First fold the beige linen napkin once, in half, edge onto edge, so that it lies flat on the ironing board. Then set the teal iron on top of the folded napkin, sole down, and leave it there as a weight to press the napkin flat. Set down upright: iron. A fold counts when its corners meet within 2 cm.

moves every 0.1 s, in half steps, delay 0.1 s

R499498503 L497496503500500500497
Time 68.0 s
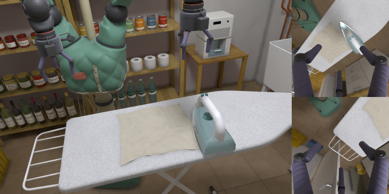C534 R407595436500600500600500494102e362495501 L531580432500600500600500494102e499494510

L501506496500498500500
L507518485500496500492
L519540468500492500500
L528558452500488500487
L533570442500486500500
L535578437499484498495
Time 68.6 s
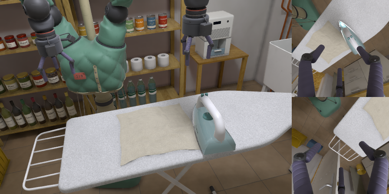C534 R407595436500600500600500494102e363495501 L533585428500600500600500497089e501499505

R497496503 L535578435497484499500
L535580435497484499497
L534572439497486499500
L530564447499488498500
L523548458499490498500
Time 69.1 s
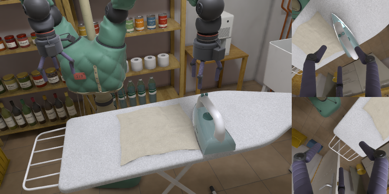C534 R407595436500600500600500494102e362494501 L541601415499600500600501508081e505514491

L515534471499492498500
L509520484
hold
hold
L498498501
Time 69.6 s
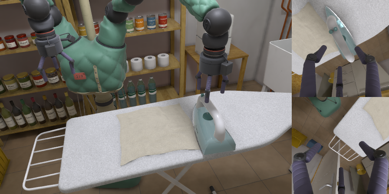C534 R407595436500600500600500494102e362494501 L544609409500600501599500513081e507523485

hold
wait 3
L497494503
L496492506
hold
L496492506
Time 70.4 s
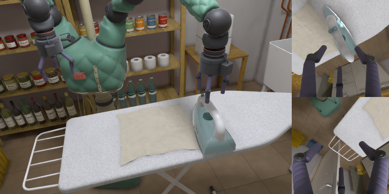C534 R407595436500600500600500494102e362494501 L544609409500600500599500513081e507524485

hold
hold
hold
L498518501
L498542501498500501497
L498570501
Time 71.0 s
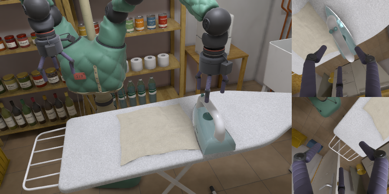C534 R407595436500600500600500494102e362494501 L544608409500600500599500513081e507523485

L498580501
L498576501500498500497
L499562503
L499546503
L497532503
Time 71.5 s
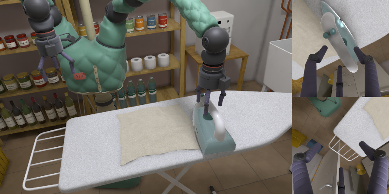C534 R407595436500600500600500494102e362494501 L544623408500600500599500513077e508530483

L497518503
hold
hold
hold
hold
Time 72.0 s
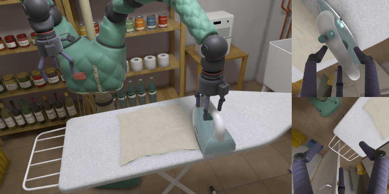C534 R407595436500600500600500494102e362494501 L544628409500600500599500514077e509532482

L499496503498500501472
hold
hold
hold
hold
hold
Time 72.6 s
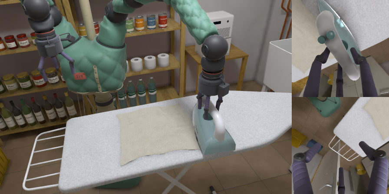C534 R407595436500600500600500494102e362494501 L544628409499600499599501513051e509532482

hold
hold
L497494503500500500472
hold
hold
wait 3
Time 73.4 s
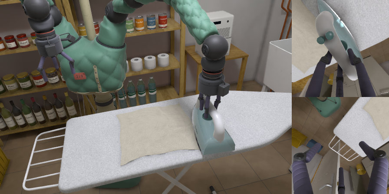C534 R407595436500600500600500494102e362494501 L544628409499600499599501513043e509532482

L497496503500500500490
L497496503500500500490
L497496503500500500490
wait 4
L499482503
L502464506500502500500
L513440512500506500500
L531418521499510498500
L559406537499518496500
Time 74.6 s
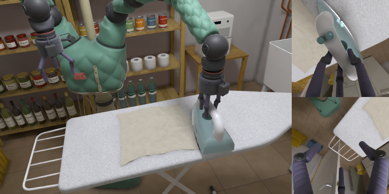C534 R407595435500600500600500494102e362494501 L544627409499600500599501513042e509531483

L582410554499528496500
L602434568501534497500
L614452572499538498500
L618476577499540498500
L612494578500538500500
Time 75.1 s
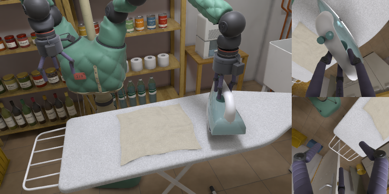C534 R407595436500600500600500494102e362494502 L560613418499600499600500494042e514526490

L600510567499534498500
L579522555501526497500
L552530539501518497500
L530528526
L513516514499506498500
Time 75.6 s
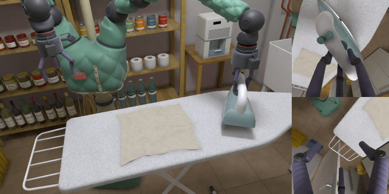C534 R407595436500600500600500494102e362494501 L578616430499600499596501473042e522532494

hold
hold
hold
L497488503502500499500
hold
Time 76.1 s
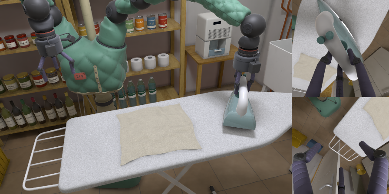C534 R407595436500600500600500494102e362494502 L581621432500600499595500470042e523534494

hold
hold
L497500503
L497512503
L497520503
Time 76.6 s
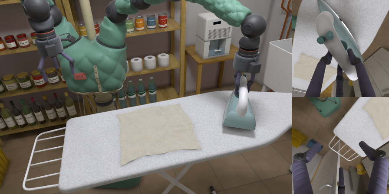C534 R407595436500600500600500494102e362494501 L581621432499600500595501470042e523535494

L497520503
L497514503
L497508503
hold
hold
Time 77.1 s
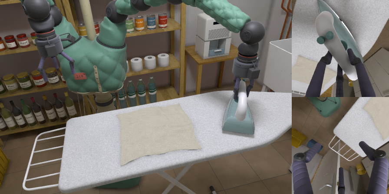C534 R407595436500600500600500494102e362494501 L581627431499600500595501470042e524538493

hold
hold
L498496505499500498525
hold
hold
L497496503500500500500
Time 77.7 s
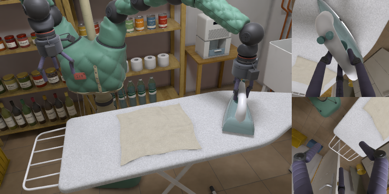C534 R406595436500600500600500494102e362494501 L581628432500600500595500470042e524539493

hold
hold
hold
hold
L497498503500500500508
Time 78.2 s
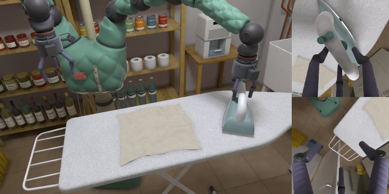C534 R407595436500600500600500494102e362495501 L581628432500600500595500470067e524539493

hold
hold
L497496503
hold
hold
R503502503496496499496 L497488503
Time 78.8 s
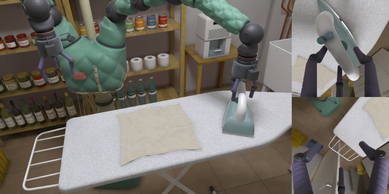C534 R407595436500600500600500494102e362494501 L581628432500600500595500470075e524539493

R517512505492490501500 L497476503
R532528508484482501488 L497456503
R550544510475474502500 L497432503
R562554512469468502480 L492412507498498501497
R568558512467464503500 L479396512495496504500
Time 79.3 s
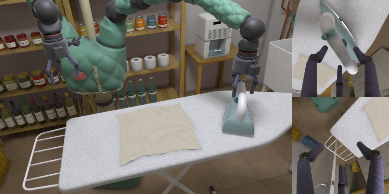C534 R412599436499600491600501503085e364495502 L581622432500600500595500470075e523537494

R570560514467462503492 L452406521488492508491
R572560513465462504500 L419428530479486514500
R572562513465462502490 L393456539471480519494
R575560514465462502500 L380472546467476522500
R573560515465462502490 L377484549466474523493
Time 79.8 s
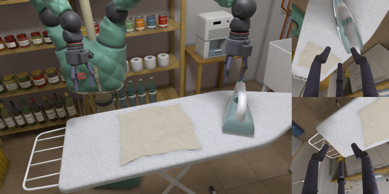C534 R426612438502595470596507527065e373498503 L569608436493599488597504477060e519518503

R575560514465460502500 L379490547464472523500
R575560514465460502491 L382504543464472525493
R575560514466460501500 L385518542464474525500
R575560514466462501491 L389540541466474524494
R575560514465462502500 L395560539466476523500
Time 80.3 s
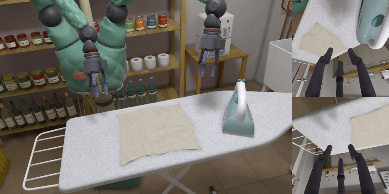C534 R440624441510586450586517548047e383507505 L546608444483591463598515492045e511501519

R575560514465462502491 L403578538467476522494
R575558514465462502500 L411590535469476519500e513530508
R570554514467464503495 L419600535471476519496e523550498
R559544511471470502500 L426606530472478518500
R541530507479478501500 L435602527476480515500
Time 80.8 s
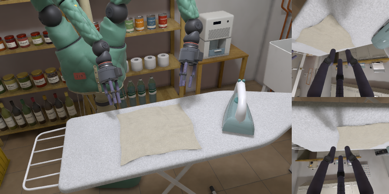C534 R455636443523574437571531563029e391523510 L528625450478578441596529503031e511502524

R522514503 L450586520479484512497
L465560514486488507500
R501500502497498499500 L480532509
hold
hold
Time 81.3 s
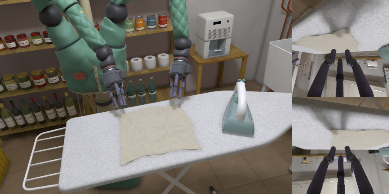C534 R459640444527570434567536565029e393530511 L520639453478570432593536507028e515515522

L499498503
R499496503
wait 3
R497494503
hold
hold
R497494503
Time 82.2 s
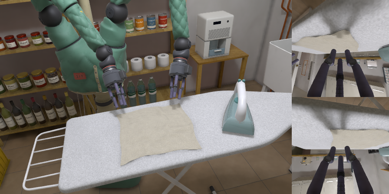C534 R459639444527570434567536565029e393530511 L520639453479569431593536508028e515516522

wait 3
R497512499500504500500 L499510503500504500500
R498528494500510500500 L499524503500508500500
R498546494500510500500 L499540503500508500500
R498552494498510501500 L499550503500508500500
R497548499 L499546503
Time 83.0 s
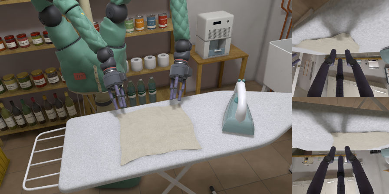C534 R459643443525570433569536563029e395532510 L520643453477569432593536505028e517518521

R496538501 L497538503
R497526503 L497526503
R497518503 L497516503
hold
L499504503
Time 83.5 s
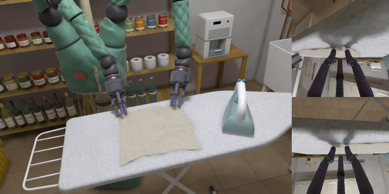C534 R459651443523569432570537561029e397539509 L520650453475569432593536503028e520525519

hold
hold
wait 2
R499502503 L497502503
R498504501 L497504503
hold
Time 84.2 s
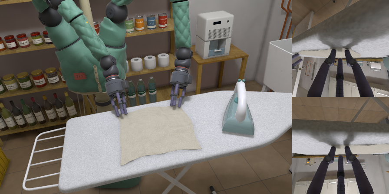C534 R459651443523569432570537561029e397539509 L520651453475569432593536503028e520526519

hold
hold
R501506504502500499490 L494506502502500499492
R504508505502500499490 L492508503502500499490
R509510507502500499490 L489508504502500499490
R512510509500500500490 L487510505
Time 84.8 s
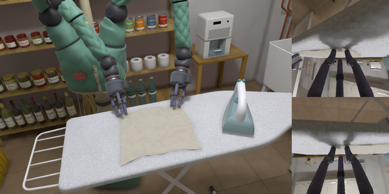C534 R459651443523569432571537561029e398540509 L520651453475569432593536503028e520526519

R512510509500500500491 L484512503
R510510509500498500492 L482514504
R506508506502498499495 L482514502501500504490
R504506505 L487510500501500502491
L487510500501500502491
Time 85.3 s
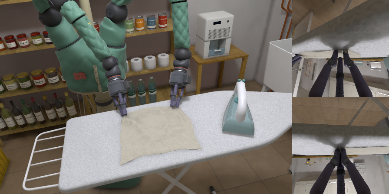C534 R461653444523569431570537561004e399541509 L519652453476569432594535503017e519526519

R501506504 L488510502503500501491
L492506501
R501506504500500500490 L492506501503500501495
hold
hold
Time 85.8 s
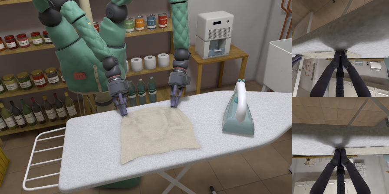C534 R461653444523569432570537561003e399541509 L518652453476569432593535503007e519527518

hold
hold
hold
R499490504508498499500 L496490499507500502500
R499476504513498502500 L496474499514500504500
R501460502518500502500 L497458497520500504500
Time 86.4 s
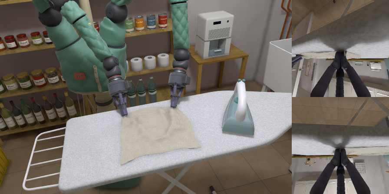C534 R461653444523569432570537561003e400541509 L518652453476570432593536504002e519527518

R498448501518500504500 L499446498522500503500
R498452501516500503500 L498452501520500504500
R498462501513500502500 L499462503516500503500
R498476501
R500486500504500501500
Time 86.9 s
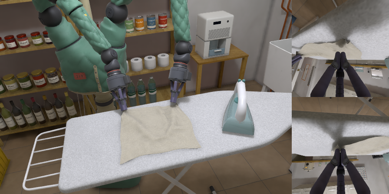C534 R461645444522577440570531565003e398531507 L518645453474577442592538509002e517517518

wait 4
L498496501
hold
hold
hold
L499496503
hold
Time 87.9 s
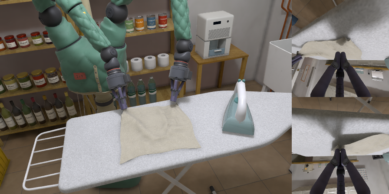C534 R462644443522578441569530566004e398530507 L518644453473578444592538509002e516516517

hold
hold
hold
hold
hold
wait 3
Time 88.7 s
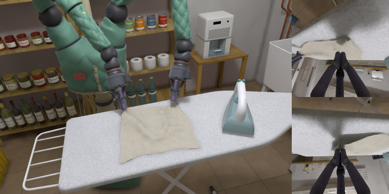C534 R462644443522578441569530566003e398530507 L518644453473578444592538509002e516516517

hold
hold
hold
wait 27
L496496501497490499510
L494496500492478496512
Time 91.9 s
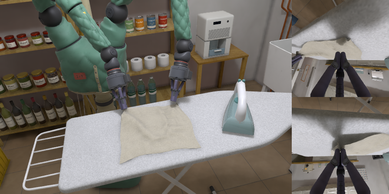C534 R462644443522578441569530566004e398530507 L518644453473578444592538509002e516516517

L494496500488466496500
R497496503 L494498502487458494520
L494500502485454493500e462514518
L495504504485452493508
L495512504485454493500
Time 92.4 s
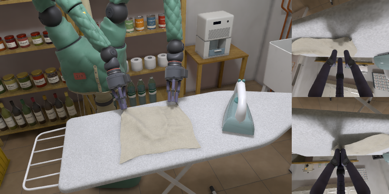C534 R462644443522578441569530565004e398530507 L517644452488575435589537525022e511516521

L498522505487458494500
L498532505
L499534504497484497500
L501530502
L499522503
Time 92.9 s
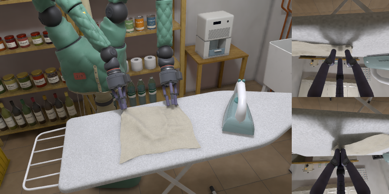C534 R462644443522578441569530566004e398530507 L516649452507570428582536544028e506523521

hold
L497504503
hold
hold
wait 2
L493506505500500500493
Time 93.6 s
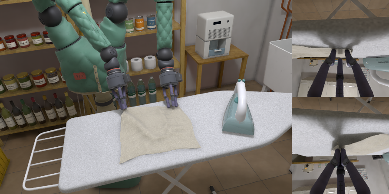C534 R462644443522578441569530566004e399530507 L517651452508569428582536544028e506525521

L489506504500500500490
L485508505500500500490
L482510504
L482508504501500502491
L480510503503500501491
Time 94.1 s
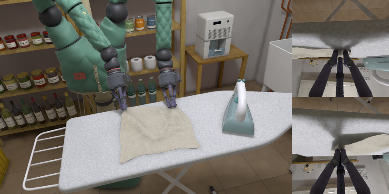C534 R462644443522578441569530566004e399530507 L516652453509569428582536544015e506526521

L484508501503500501495
L486506503
hold
hold
hold
L491504503501502502490
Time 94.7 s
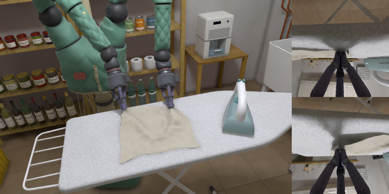C534 R462644443522578441569530566004e398530507 L514652453509569428582535545004e505526520

hold
hold
hold
hold
hold
hold
L491504503
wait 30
R502492506504500501500 L489490504508500504500
R504484511509500501500 L487472505515500505500
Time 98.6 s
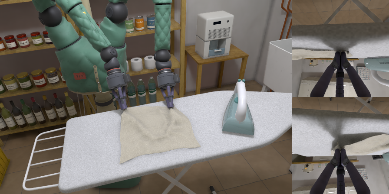C534 R462644443522578441569530566004e398530507 L514652453509569428582536544004e505526520

R506476517514500504500 L485454505525500506500
R505470521518500504500 L487438505532500506500
R505466521523500505500 L486434509541500507500
R503466520525500504500 L486436513546502510500
R501470516523500505500 L488442515546502510500
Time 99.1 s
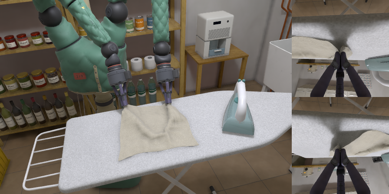C534 R463640446520583448569525568004e400523505 L512645453506579439581531550004e500516522

R501472515522500503500 L491450516543500508500
R501474515520500504500 L493456515541500507500
R499472515520500504500 L491460516538500506500
R497470516520500504500 L491462516536500506500
R495466517523500505500 L489460518539500508500
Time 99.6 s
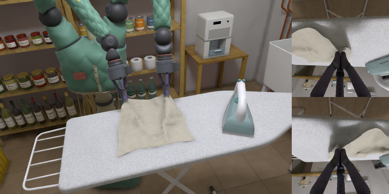C534 R463636448518590460568518571004e401515501 L510636455501592462580522556004e502501518

R495458521527500505500 L489452523543500508500
R494450525534500507500 L488444525546500510500
R493444530539500508500 L488440527548500511500
R494442532538500506500 L491442529546500510500
R496446531535500505500 L494448525541500509500
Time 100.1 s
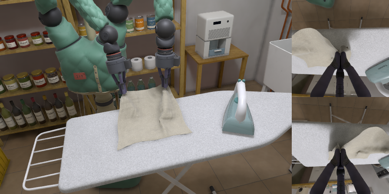C534 R463627452513597478568507573003e400508499 L509627460496600492579508561004e502495515

R497454527531500504500 L495458523534500507500
R496464520524500502500 L497466516525500504500
R496476514516500503500 L498478511516500503500
R497486510 L496486508509500501500
L498492505
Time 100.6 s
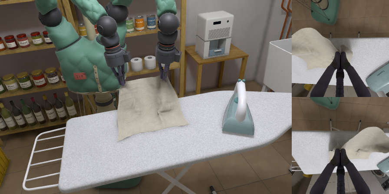C534 R462620456511599497568495573003e398505498 L508620463491599513579499562004e501494513

hold
R499496503
hold
hold
hold
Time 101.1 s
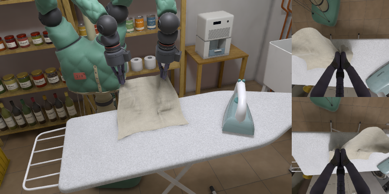C534 R462619457510599499568494573003e398505498 L508619464491598516579498562004e501494513

hold
L499498503
hold
hold
hold
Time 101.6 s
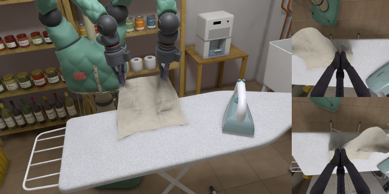C534 R462619457510599499568494573004e399505498 L508619464491598516579498562004e501494513

hold
hold
hold
hold
hold
hold
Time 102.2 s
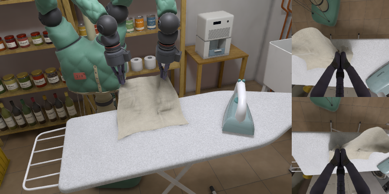C534 R462619457510599499568494573004e399505498 L508619464491598516579498562004e501495513

hold
hold
hold
hold
hold
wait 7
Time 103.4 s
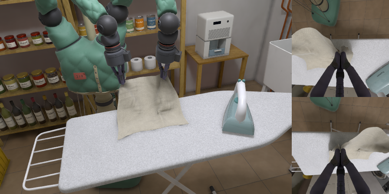C534 R462619457510599499568494573003e399505498 L508619464491598516579498562004e501495513

hold
hold
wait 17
R495504487506500500500 L497504492504500501500
R496512470516500503500 L495512480509500501500
R495526444525500504500 L494526464513500502500
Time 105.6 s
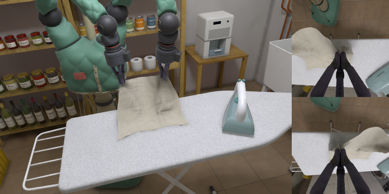C534 R462619457510599499568494573004e399505497 L508620464491598516579497562004e501495512

R497540425532500506500 L495538449516500503500
R499552418529500505500 L494552441514500504500
R501562417522500503500 L495560436510500503500
R505570424 L499570437
R509576429 L505576437502500499500
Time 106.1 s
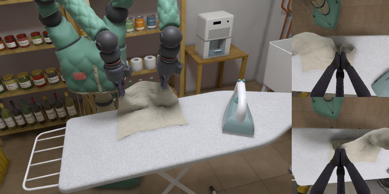C534 R462627443506598517568483571003e403522484 L508628454489596525579493561004e503505499

R516578431 L512578432
R519574426 L517574426
R518566418496500499500 L520566417
R511556411491500499500 L523556414
R505542416484500497500 L527542421
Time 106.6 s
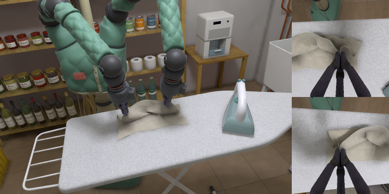C534 R466642428506598520568482571003e409545476 L510642440489596527579492561004e505521485

R498528427480500496500 L531530432
R492514441479500495500 L531518449
R491506456482500496500 L527508463
R493502473486500496500 L519502476
hold
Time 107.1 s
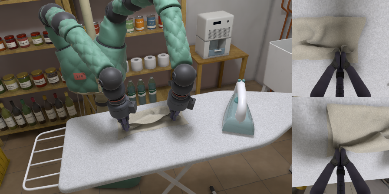C534 R466648414508599509568488572004e410558474 L516649427489596526579493561004e505535477

hold
R496496501
hold
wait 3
R496496506
hold
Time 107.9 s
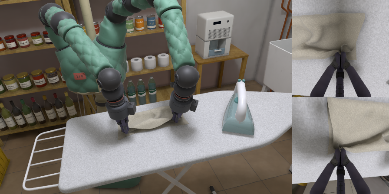C534 R466649411509599506568489573004e409557474 L518650425489596526579493561004e505537476

hold
hold
R497496503
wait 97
R496476508496500499500 L497476503495500498500
R496452514494500500500 L497452503489500493500
R495416523489500498500 L496414508482500489500
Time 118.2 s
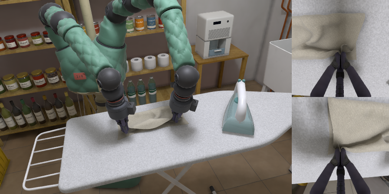C534 R465649412509599506568490573004e409556474 L518649425489596526579493561004e505536477

R495388534484500497500 L495388515476502485500
R492374543482500496500 L493372523473502484500
R488368551482500496500 L492368532471502485500
R488372562482500496500 L488370544472502486500
R485376567482500496500 L484374558474502486500
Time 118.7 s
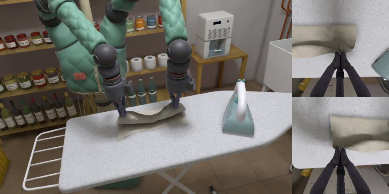C534 R465629417511599495568496573004e404531479 L517630428498599511579495562004e503514489

R486380570480500496500 L484378569475502488500
R485382571480500496500 L483380574473502488500
R485378567478500497500 L484378569471504489500
R486374558477500495500e458402574 L486374562467504490500
R487370549473500495500e457408576 L487368553463504490500
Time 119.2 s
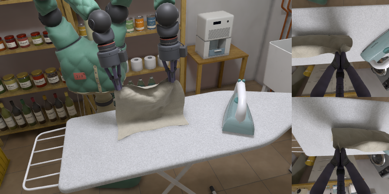C534 R462606430514597482568504573004e395507493 L514607439507599492579499561004e497492513

R490372539471500495500 L489370542461504492500
R496400514473500495500 L496398514464504494500
R502436480480500496500 L502436480471504495500
R511488439489500498500 L511488439
R518528407 L516528407
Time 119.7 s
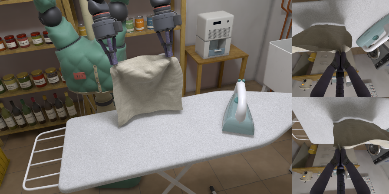C534 R461585436517592465568515572004e388492506 L513585446512594468581509558004e489481537

R521554389 L521554389
R522564386 L521564385497500499500
R518568388 L519568390
R518572392 L518572392
R518578392 L518576394
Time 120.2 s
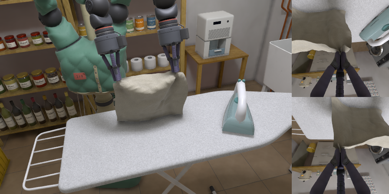C534 R465594415517592464568516571004e395505494 L517594425512593465582511557004e495488519

R518582394 L518582394
R518588399 L519588398
R516592406 L516592406
R512588424 L514588423
R509580442 L508580444
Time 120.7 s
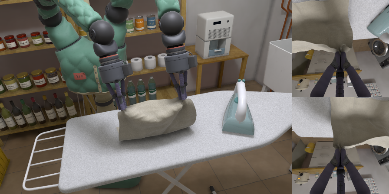C534 R469610395517592464568516571004e404527480 L521611405512593465582511557004e499503497

R506564464 L506564464
R503548478 L503548478
R500528489 L500528489
hold
hold
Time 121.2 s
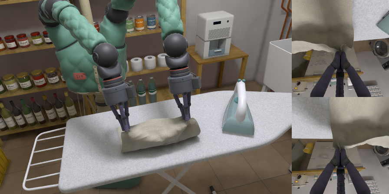C534 R471623386517591463568516571004e408544476 L523624396512593465582511557004e501514488

hold
L499496503
hold
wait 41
R493508517 L495506510
R488520534 L491518522
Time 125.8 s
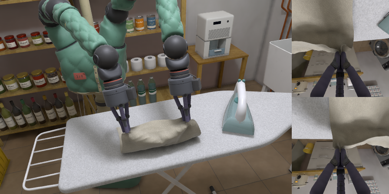C534 R471624386517591463568516571004e408545475 L523624396512593465582511557004e501515487

R484536557 L486536539
R481546572 L484546552
R479554586 L482554563
R478558590 L485558571
R481558591497500499500 L485560579497500499500
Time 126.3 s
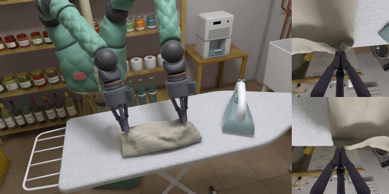C534 R469631395517591462568516571004e405537477 L521631402513593464582511557004e502515488

R483558591 L485560584
R484558588495500498500 L486556587493500498500
R485556586493500498500 L486554587
R487550579493500498500 L485548579493502498500
R488542570493500498500 L486544569494502500500
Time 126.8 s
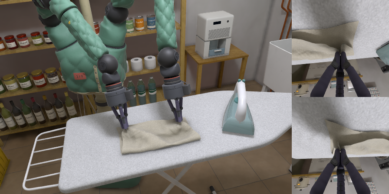C534 R466643411518590460569518571004e403533482 L519643418513592462582511557004e504517494

R491532554 L487536555494502500500
R493524541496500499500e503508514 L490528544
R494514525e504506505 L493516528
hold
L496500508
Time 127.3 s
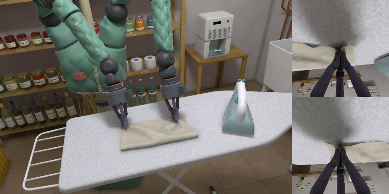C534 R464650422519588457569520570004e403534486 L517650428513590459582513555004e501523502

hold
hold
hold
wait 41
R499502503 L499502503496500506500
R499506503498502501500 L499506503491500512500
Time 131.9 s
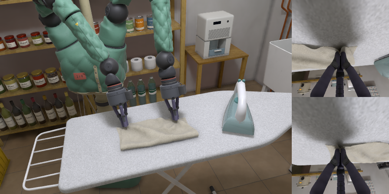C534 R464651422518588457569520570004e403534486 L517651428513590459582513555004e501523503

R499510503499504503500 L499510503489502517500
R498510501499504503510 L501510502489502518510
R497504499 L503504501493502515500
R495500498498502501518 L504500501497500510518
R492496494 L508498499
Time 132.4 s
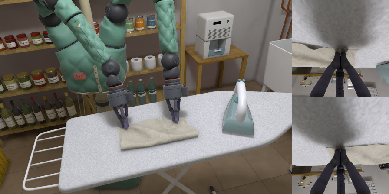C534 R464652422517588456570521569004e404536486 L518652428504588454581524554005e504525504

R487496492500500500525 L510498499500500500517
R485496493 L513500500500500500500
R481500494 L513500500
R483500495 L513500500
R487498498 L511498500
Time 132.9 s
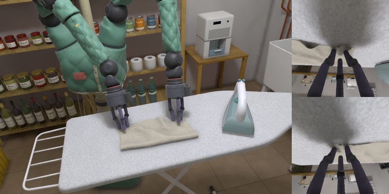C534 R462652420517588456570521568029e403536485 L520652428502588453580526553028e506524502

R492488501 L505490502
R494474502 L501476504
R497446503500500500503 L499448504499500498503
R498422505498500501505 L499422504499500498505
R497418510 L497416510
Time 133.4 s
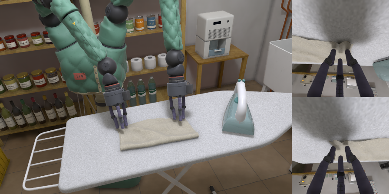C534 R461648420516588456570521568030e402533485 L521648428503588453580526554029e507521502

R496428508 L495428510500500500500
R498452507 L494454508
hold
hold
hold
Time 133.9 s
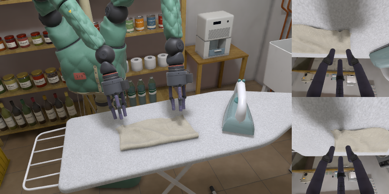C534 R461637421516588455570522568035e400524488 L521637428503588453580526554035e508510504

R497496503
hold
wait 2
R499504490500500500465 L502504493499500498466
R498514477 L505512483
R498528465501500502500 L509528471501500496500
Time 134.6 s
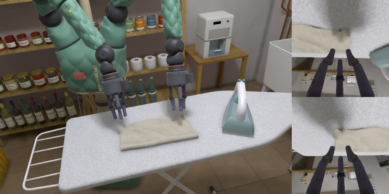C534 R461637421516588456570522568035e400524488 L521637428503588453580526554035e508510504

R498540456 L511540464
R498552463499500503500 L510552467
R499560473 L507558478
R500556487 L503556490499500498500
R499548496 L499546498
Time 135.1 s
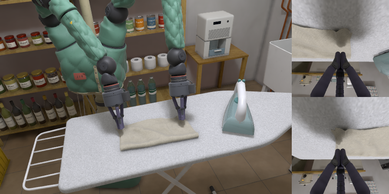C534 R461647413515589456569523569002e402533483 L523647422504589454581524554002e510518498

R498532501 L498532501
R496522501 L496522501
R496512501 L499510498
R495504498 L502504493
R494500496 L504500488
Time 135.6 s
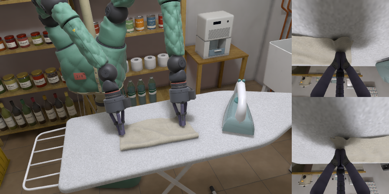C534 R461653412515588455569523568002e403539482 L524653421505588453581524554002e509525497

R494502494 L507500483
R494500494 L505500485
R492500496 L504500488
hold
hold
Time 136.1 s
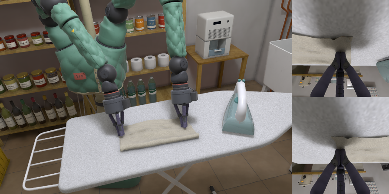C534 R461653411515588455569523568002e403539481 L525653419505588453581524554002e510525494

hold
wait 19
Le496512501
Le492514503
Le489516506
L498500501e485520512
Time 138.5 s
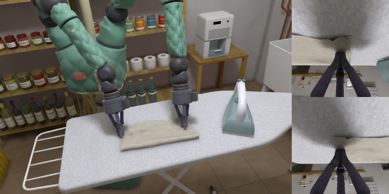C534 R460653411515588455569523568002e402539481 L525653418505588453581524554002e511525494

Le478526516
Le502506495
Le466540529
Le454546539
Le446554546
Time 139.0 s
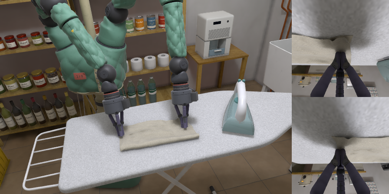C534 R460653411515588455569523568002e402539481 L525653417505588453581524553002e511526494

R497500503 L501502510e445556549
R501500502 L507504519e451552547
R501498504 L512502523e461544539
R501492504 L514498521
R501480504501500502500 L507482514505500496500
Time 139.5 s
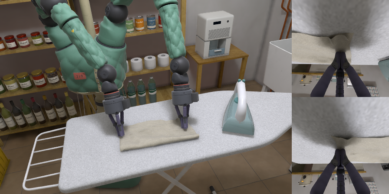C534 R461653411515588455569523568002e403539481 L526652417504588452581525553002e504532500

R501460504503498503500 L503460508503504497500
R497434503506494504500 L502432506506510498510
R494406506509486507500 L506404506509518497505
R484390516514482510510 L518386509513526495515
R473384526517478513506 L538380512515530495500
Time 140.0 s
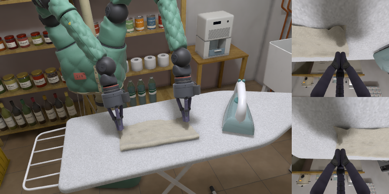C534 R461643411514590458566523572002e402533482 L527643418504590456584521549003e502527504

R459388542520476514512 L557384516517532494529
R446398553520476514500 L574392519517532494500
R435406563520476514516 L586402521517534494540
R425418571518476515500 L595412522518536492533
R419426577518476515510 L595426524518538492525
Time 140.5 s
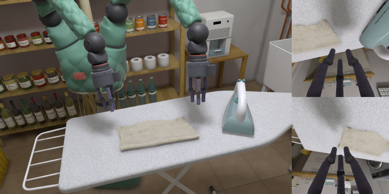C534 R452623419511595471552519583023e394516486 L540622421499594465594513532044e503518507

R414436581519476517500 L595444524520540491500
R416446580518478515508 L591458523521542493510
R423460571517480513500 L586468523521542493500
R436470560514484510503 L584474524520542491507
R450480545512488509500 L582478522520540491500
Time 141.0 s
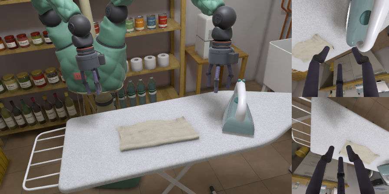C534 R437612433505598482537514592040e383502493 L558613425496598479600505506068e510520504

R464486531 L582482522520540491505
L581486520522540490500
L574488519520540491500
L563490518518534492500
L550492516514528493500
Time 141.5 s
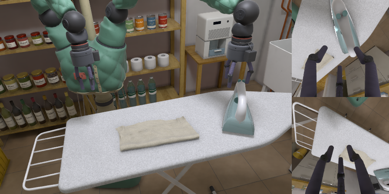C534 R432610438503599487533512594041e379498496 L574610429498600494598501479077e517529498

L536494513509520495500
L522496509505514496503
L511496507504508499500
hold
hold
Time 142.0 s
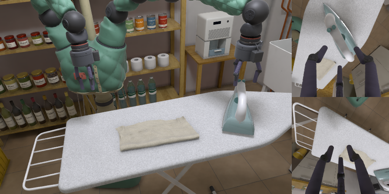C534 R432610438503599487533512594041e379498496 L580610431500600500595500468077e520536494

hold
hold
hold
hold
hold
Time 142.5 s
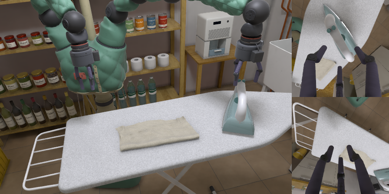C534 R432610438503599487533512594041e379498496 L580610431500600500595500467080e520537494

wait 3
L497494503
hold
hold
L496516501
L496540501499500498500
L496566501
L498578501499500498497
L499572503
L497562503500500500495
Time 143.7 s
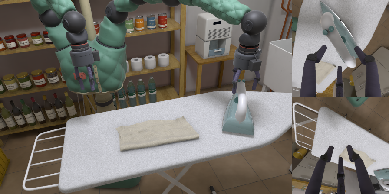C534 R432610438503599487533512594041e379498496 L580619430500600500595500467080e520540493

L497544503
L497530503
hold
L497506503
hold
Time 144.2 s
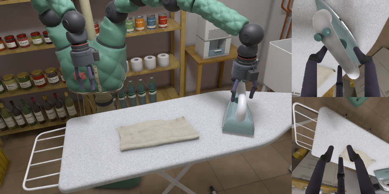C534 R432610438503599487533512594041e379498496 L580628430500600500595500467075e521545492

hold
hold
L497496503499500498474
hold
hold
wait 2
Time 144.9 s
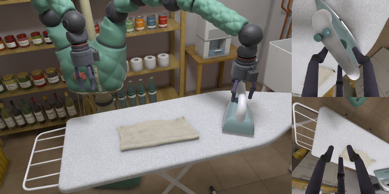C534 R432610438503599487533512594041e379498496 L580628430501600500595499467062e521545493

hold
L499496503498500501471
hold
hold
L497496503500500500500
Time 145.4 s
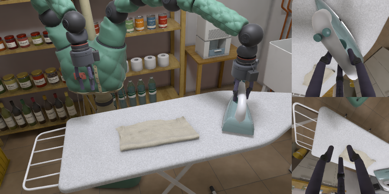C534 R432610438503599487533512594041e379498496 L580628430501600500595499468043e521545493

hold
hold
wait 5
L495480504500504500500
L488464502500506500500
L470444498500512500500
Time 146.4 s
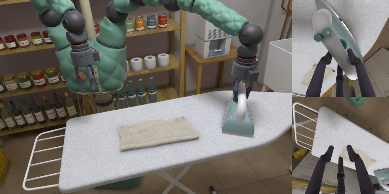C534 R432610438503599487533512594041e379498496 L580628430500600500595500469042e521545493

L447426493500518500500
L417418487499526498500
L386420483499534498500
L368436478499542498500e441428508
L359450477501546497500e440436504
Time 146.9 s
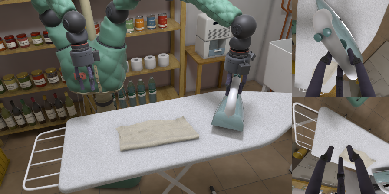C534 R432610438503599487533512594041e378498496 L572620429500600500591500458042e516532495

L355464479502548499500
L353472479502548499500
L353476479500548500500
L352478477500548500500
L352484477500548500500
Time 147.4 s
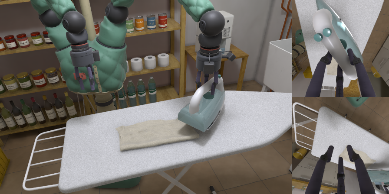C534 R432610438503599487533512594041e379498496 L542614423501600500571499430042e504520497

L352488477500548500500
L352492477500548500500
L353494479500548500500
L353498479502548499500
L355504479500548500500
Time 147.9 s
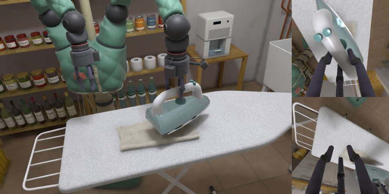C534 R432610438503599487533512594041e379498496 L517613418500600499548499412042e494514496

L373514481499542498500
L395524486499536498500
L425528490499526498500
L447524495500518500500
L470514498
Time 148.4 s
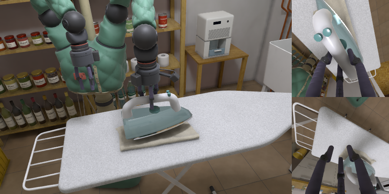C534 R432610438503599487533512594041e379498496 L491618413500600500519500402042e486515491

hold
hold
hold
hold
L499500503
L499512503499500496500
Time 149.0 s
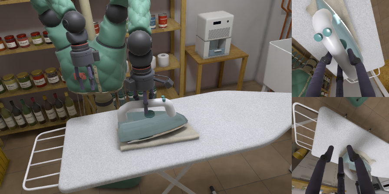C534 R432610438503599487533512594041e379498496 L487622413499600500515500401042e485516490

L499520503
L499520503
L499514503
L497508503
hold
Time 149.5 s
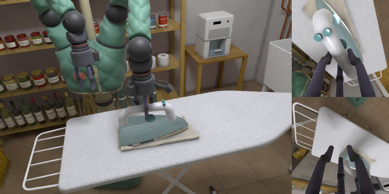C534 R432610438503599487533512594041e379498496 L487627413500600500515500401042e485519488

L497494503
hold
hold
hold
L499498503500500500525
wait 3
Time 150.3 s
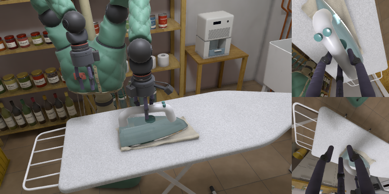C534 R432610438503599487533512594041e379498496 L487628413500600500515500401044e485520487

L498500505
hold
L498498505500500500508
hold
hold
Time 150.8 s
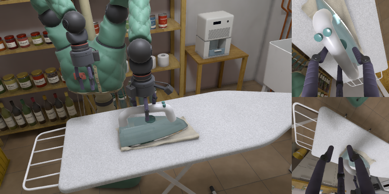C534 R432610438503599487533512594041e379498496 L487628413500600500515500401074e485520487

hold
L499492503
L499482503
L498466501
L496446501
L497426503
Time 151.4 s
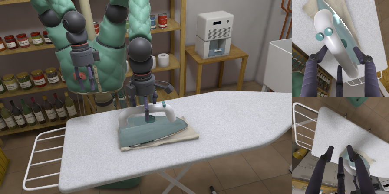C534 R432610438503599487533512594041e379498496 L487626413500600500515500401075e485519488

L497406503
L500394511
L504396530e497456546
L509408556
L514430584
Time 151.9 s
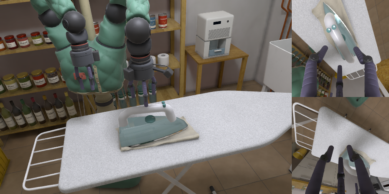C534 R432610438503599487533512594041e379498496 L487610414500600499515499401075e485511494

L518450593
L518470587
L514484569
L506492542
hold
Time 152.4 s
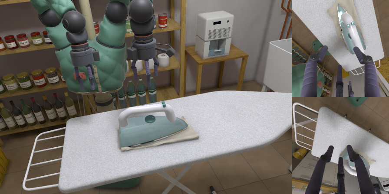C534 R432610438503599487533512594041e379498496 L491601429500600499515499401075e486502509

hold
hold
hold
hold
hold
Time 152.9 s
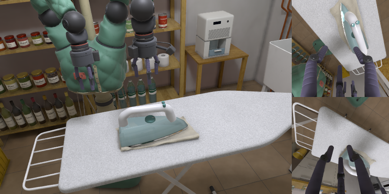C534 R432610438503599487533512594041e379498496 L491601431500600500515500401075e486501511

hold
hold
hold
hold
hold
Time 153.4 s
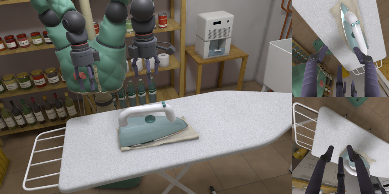C534 R432610438503599487533512594041e379498496 L491601432500600500515500401075e486501511

done
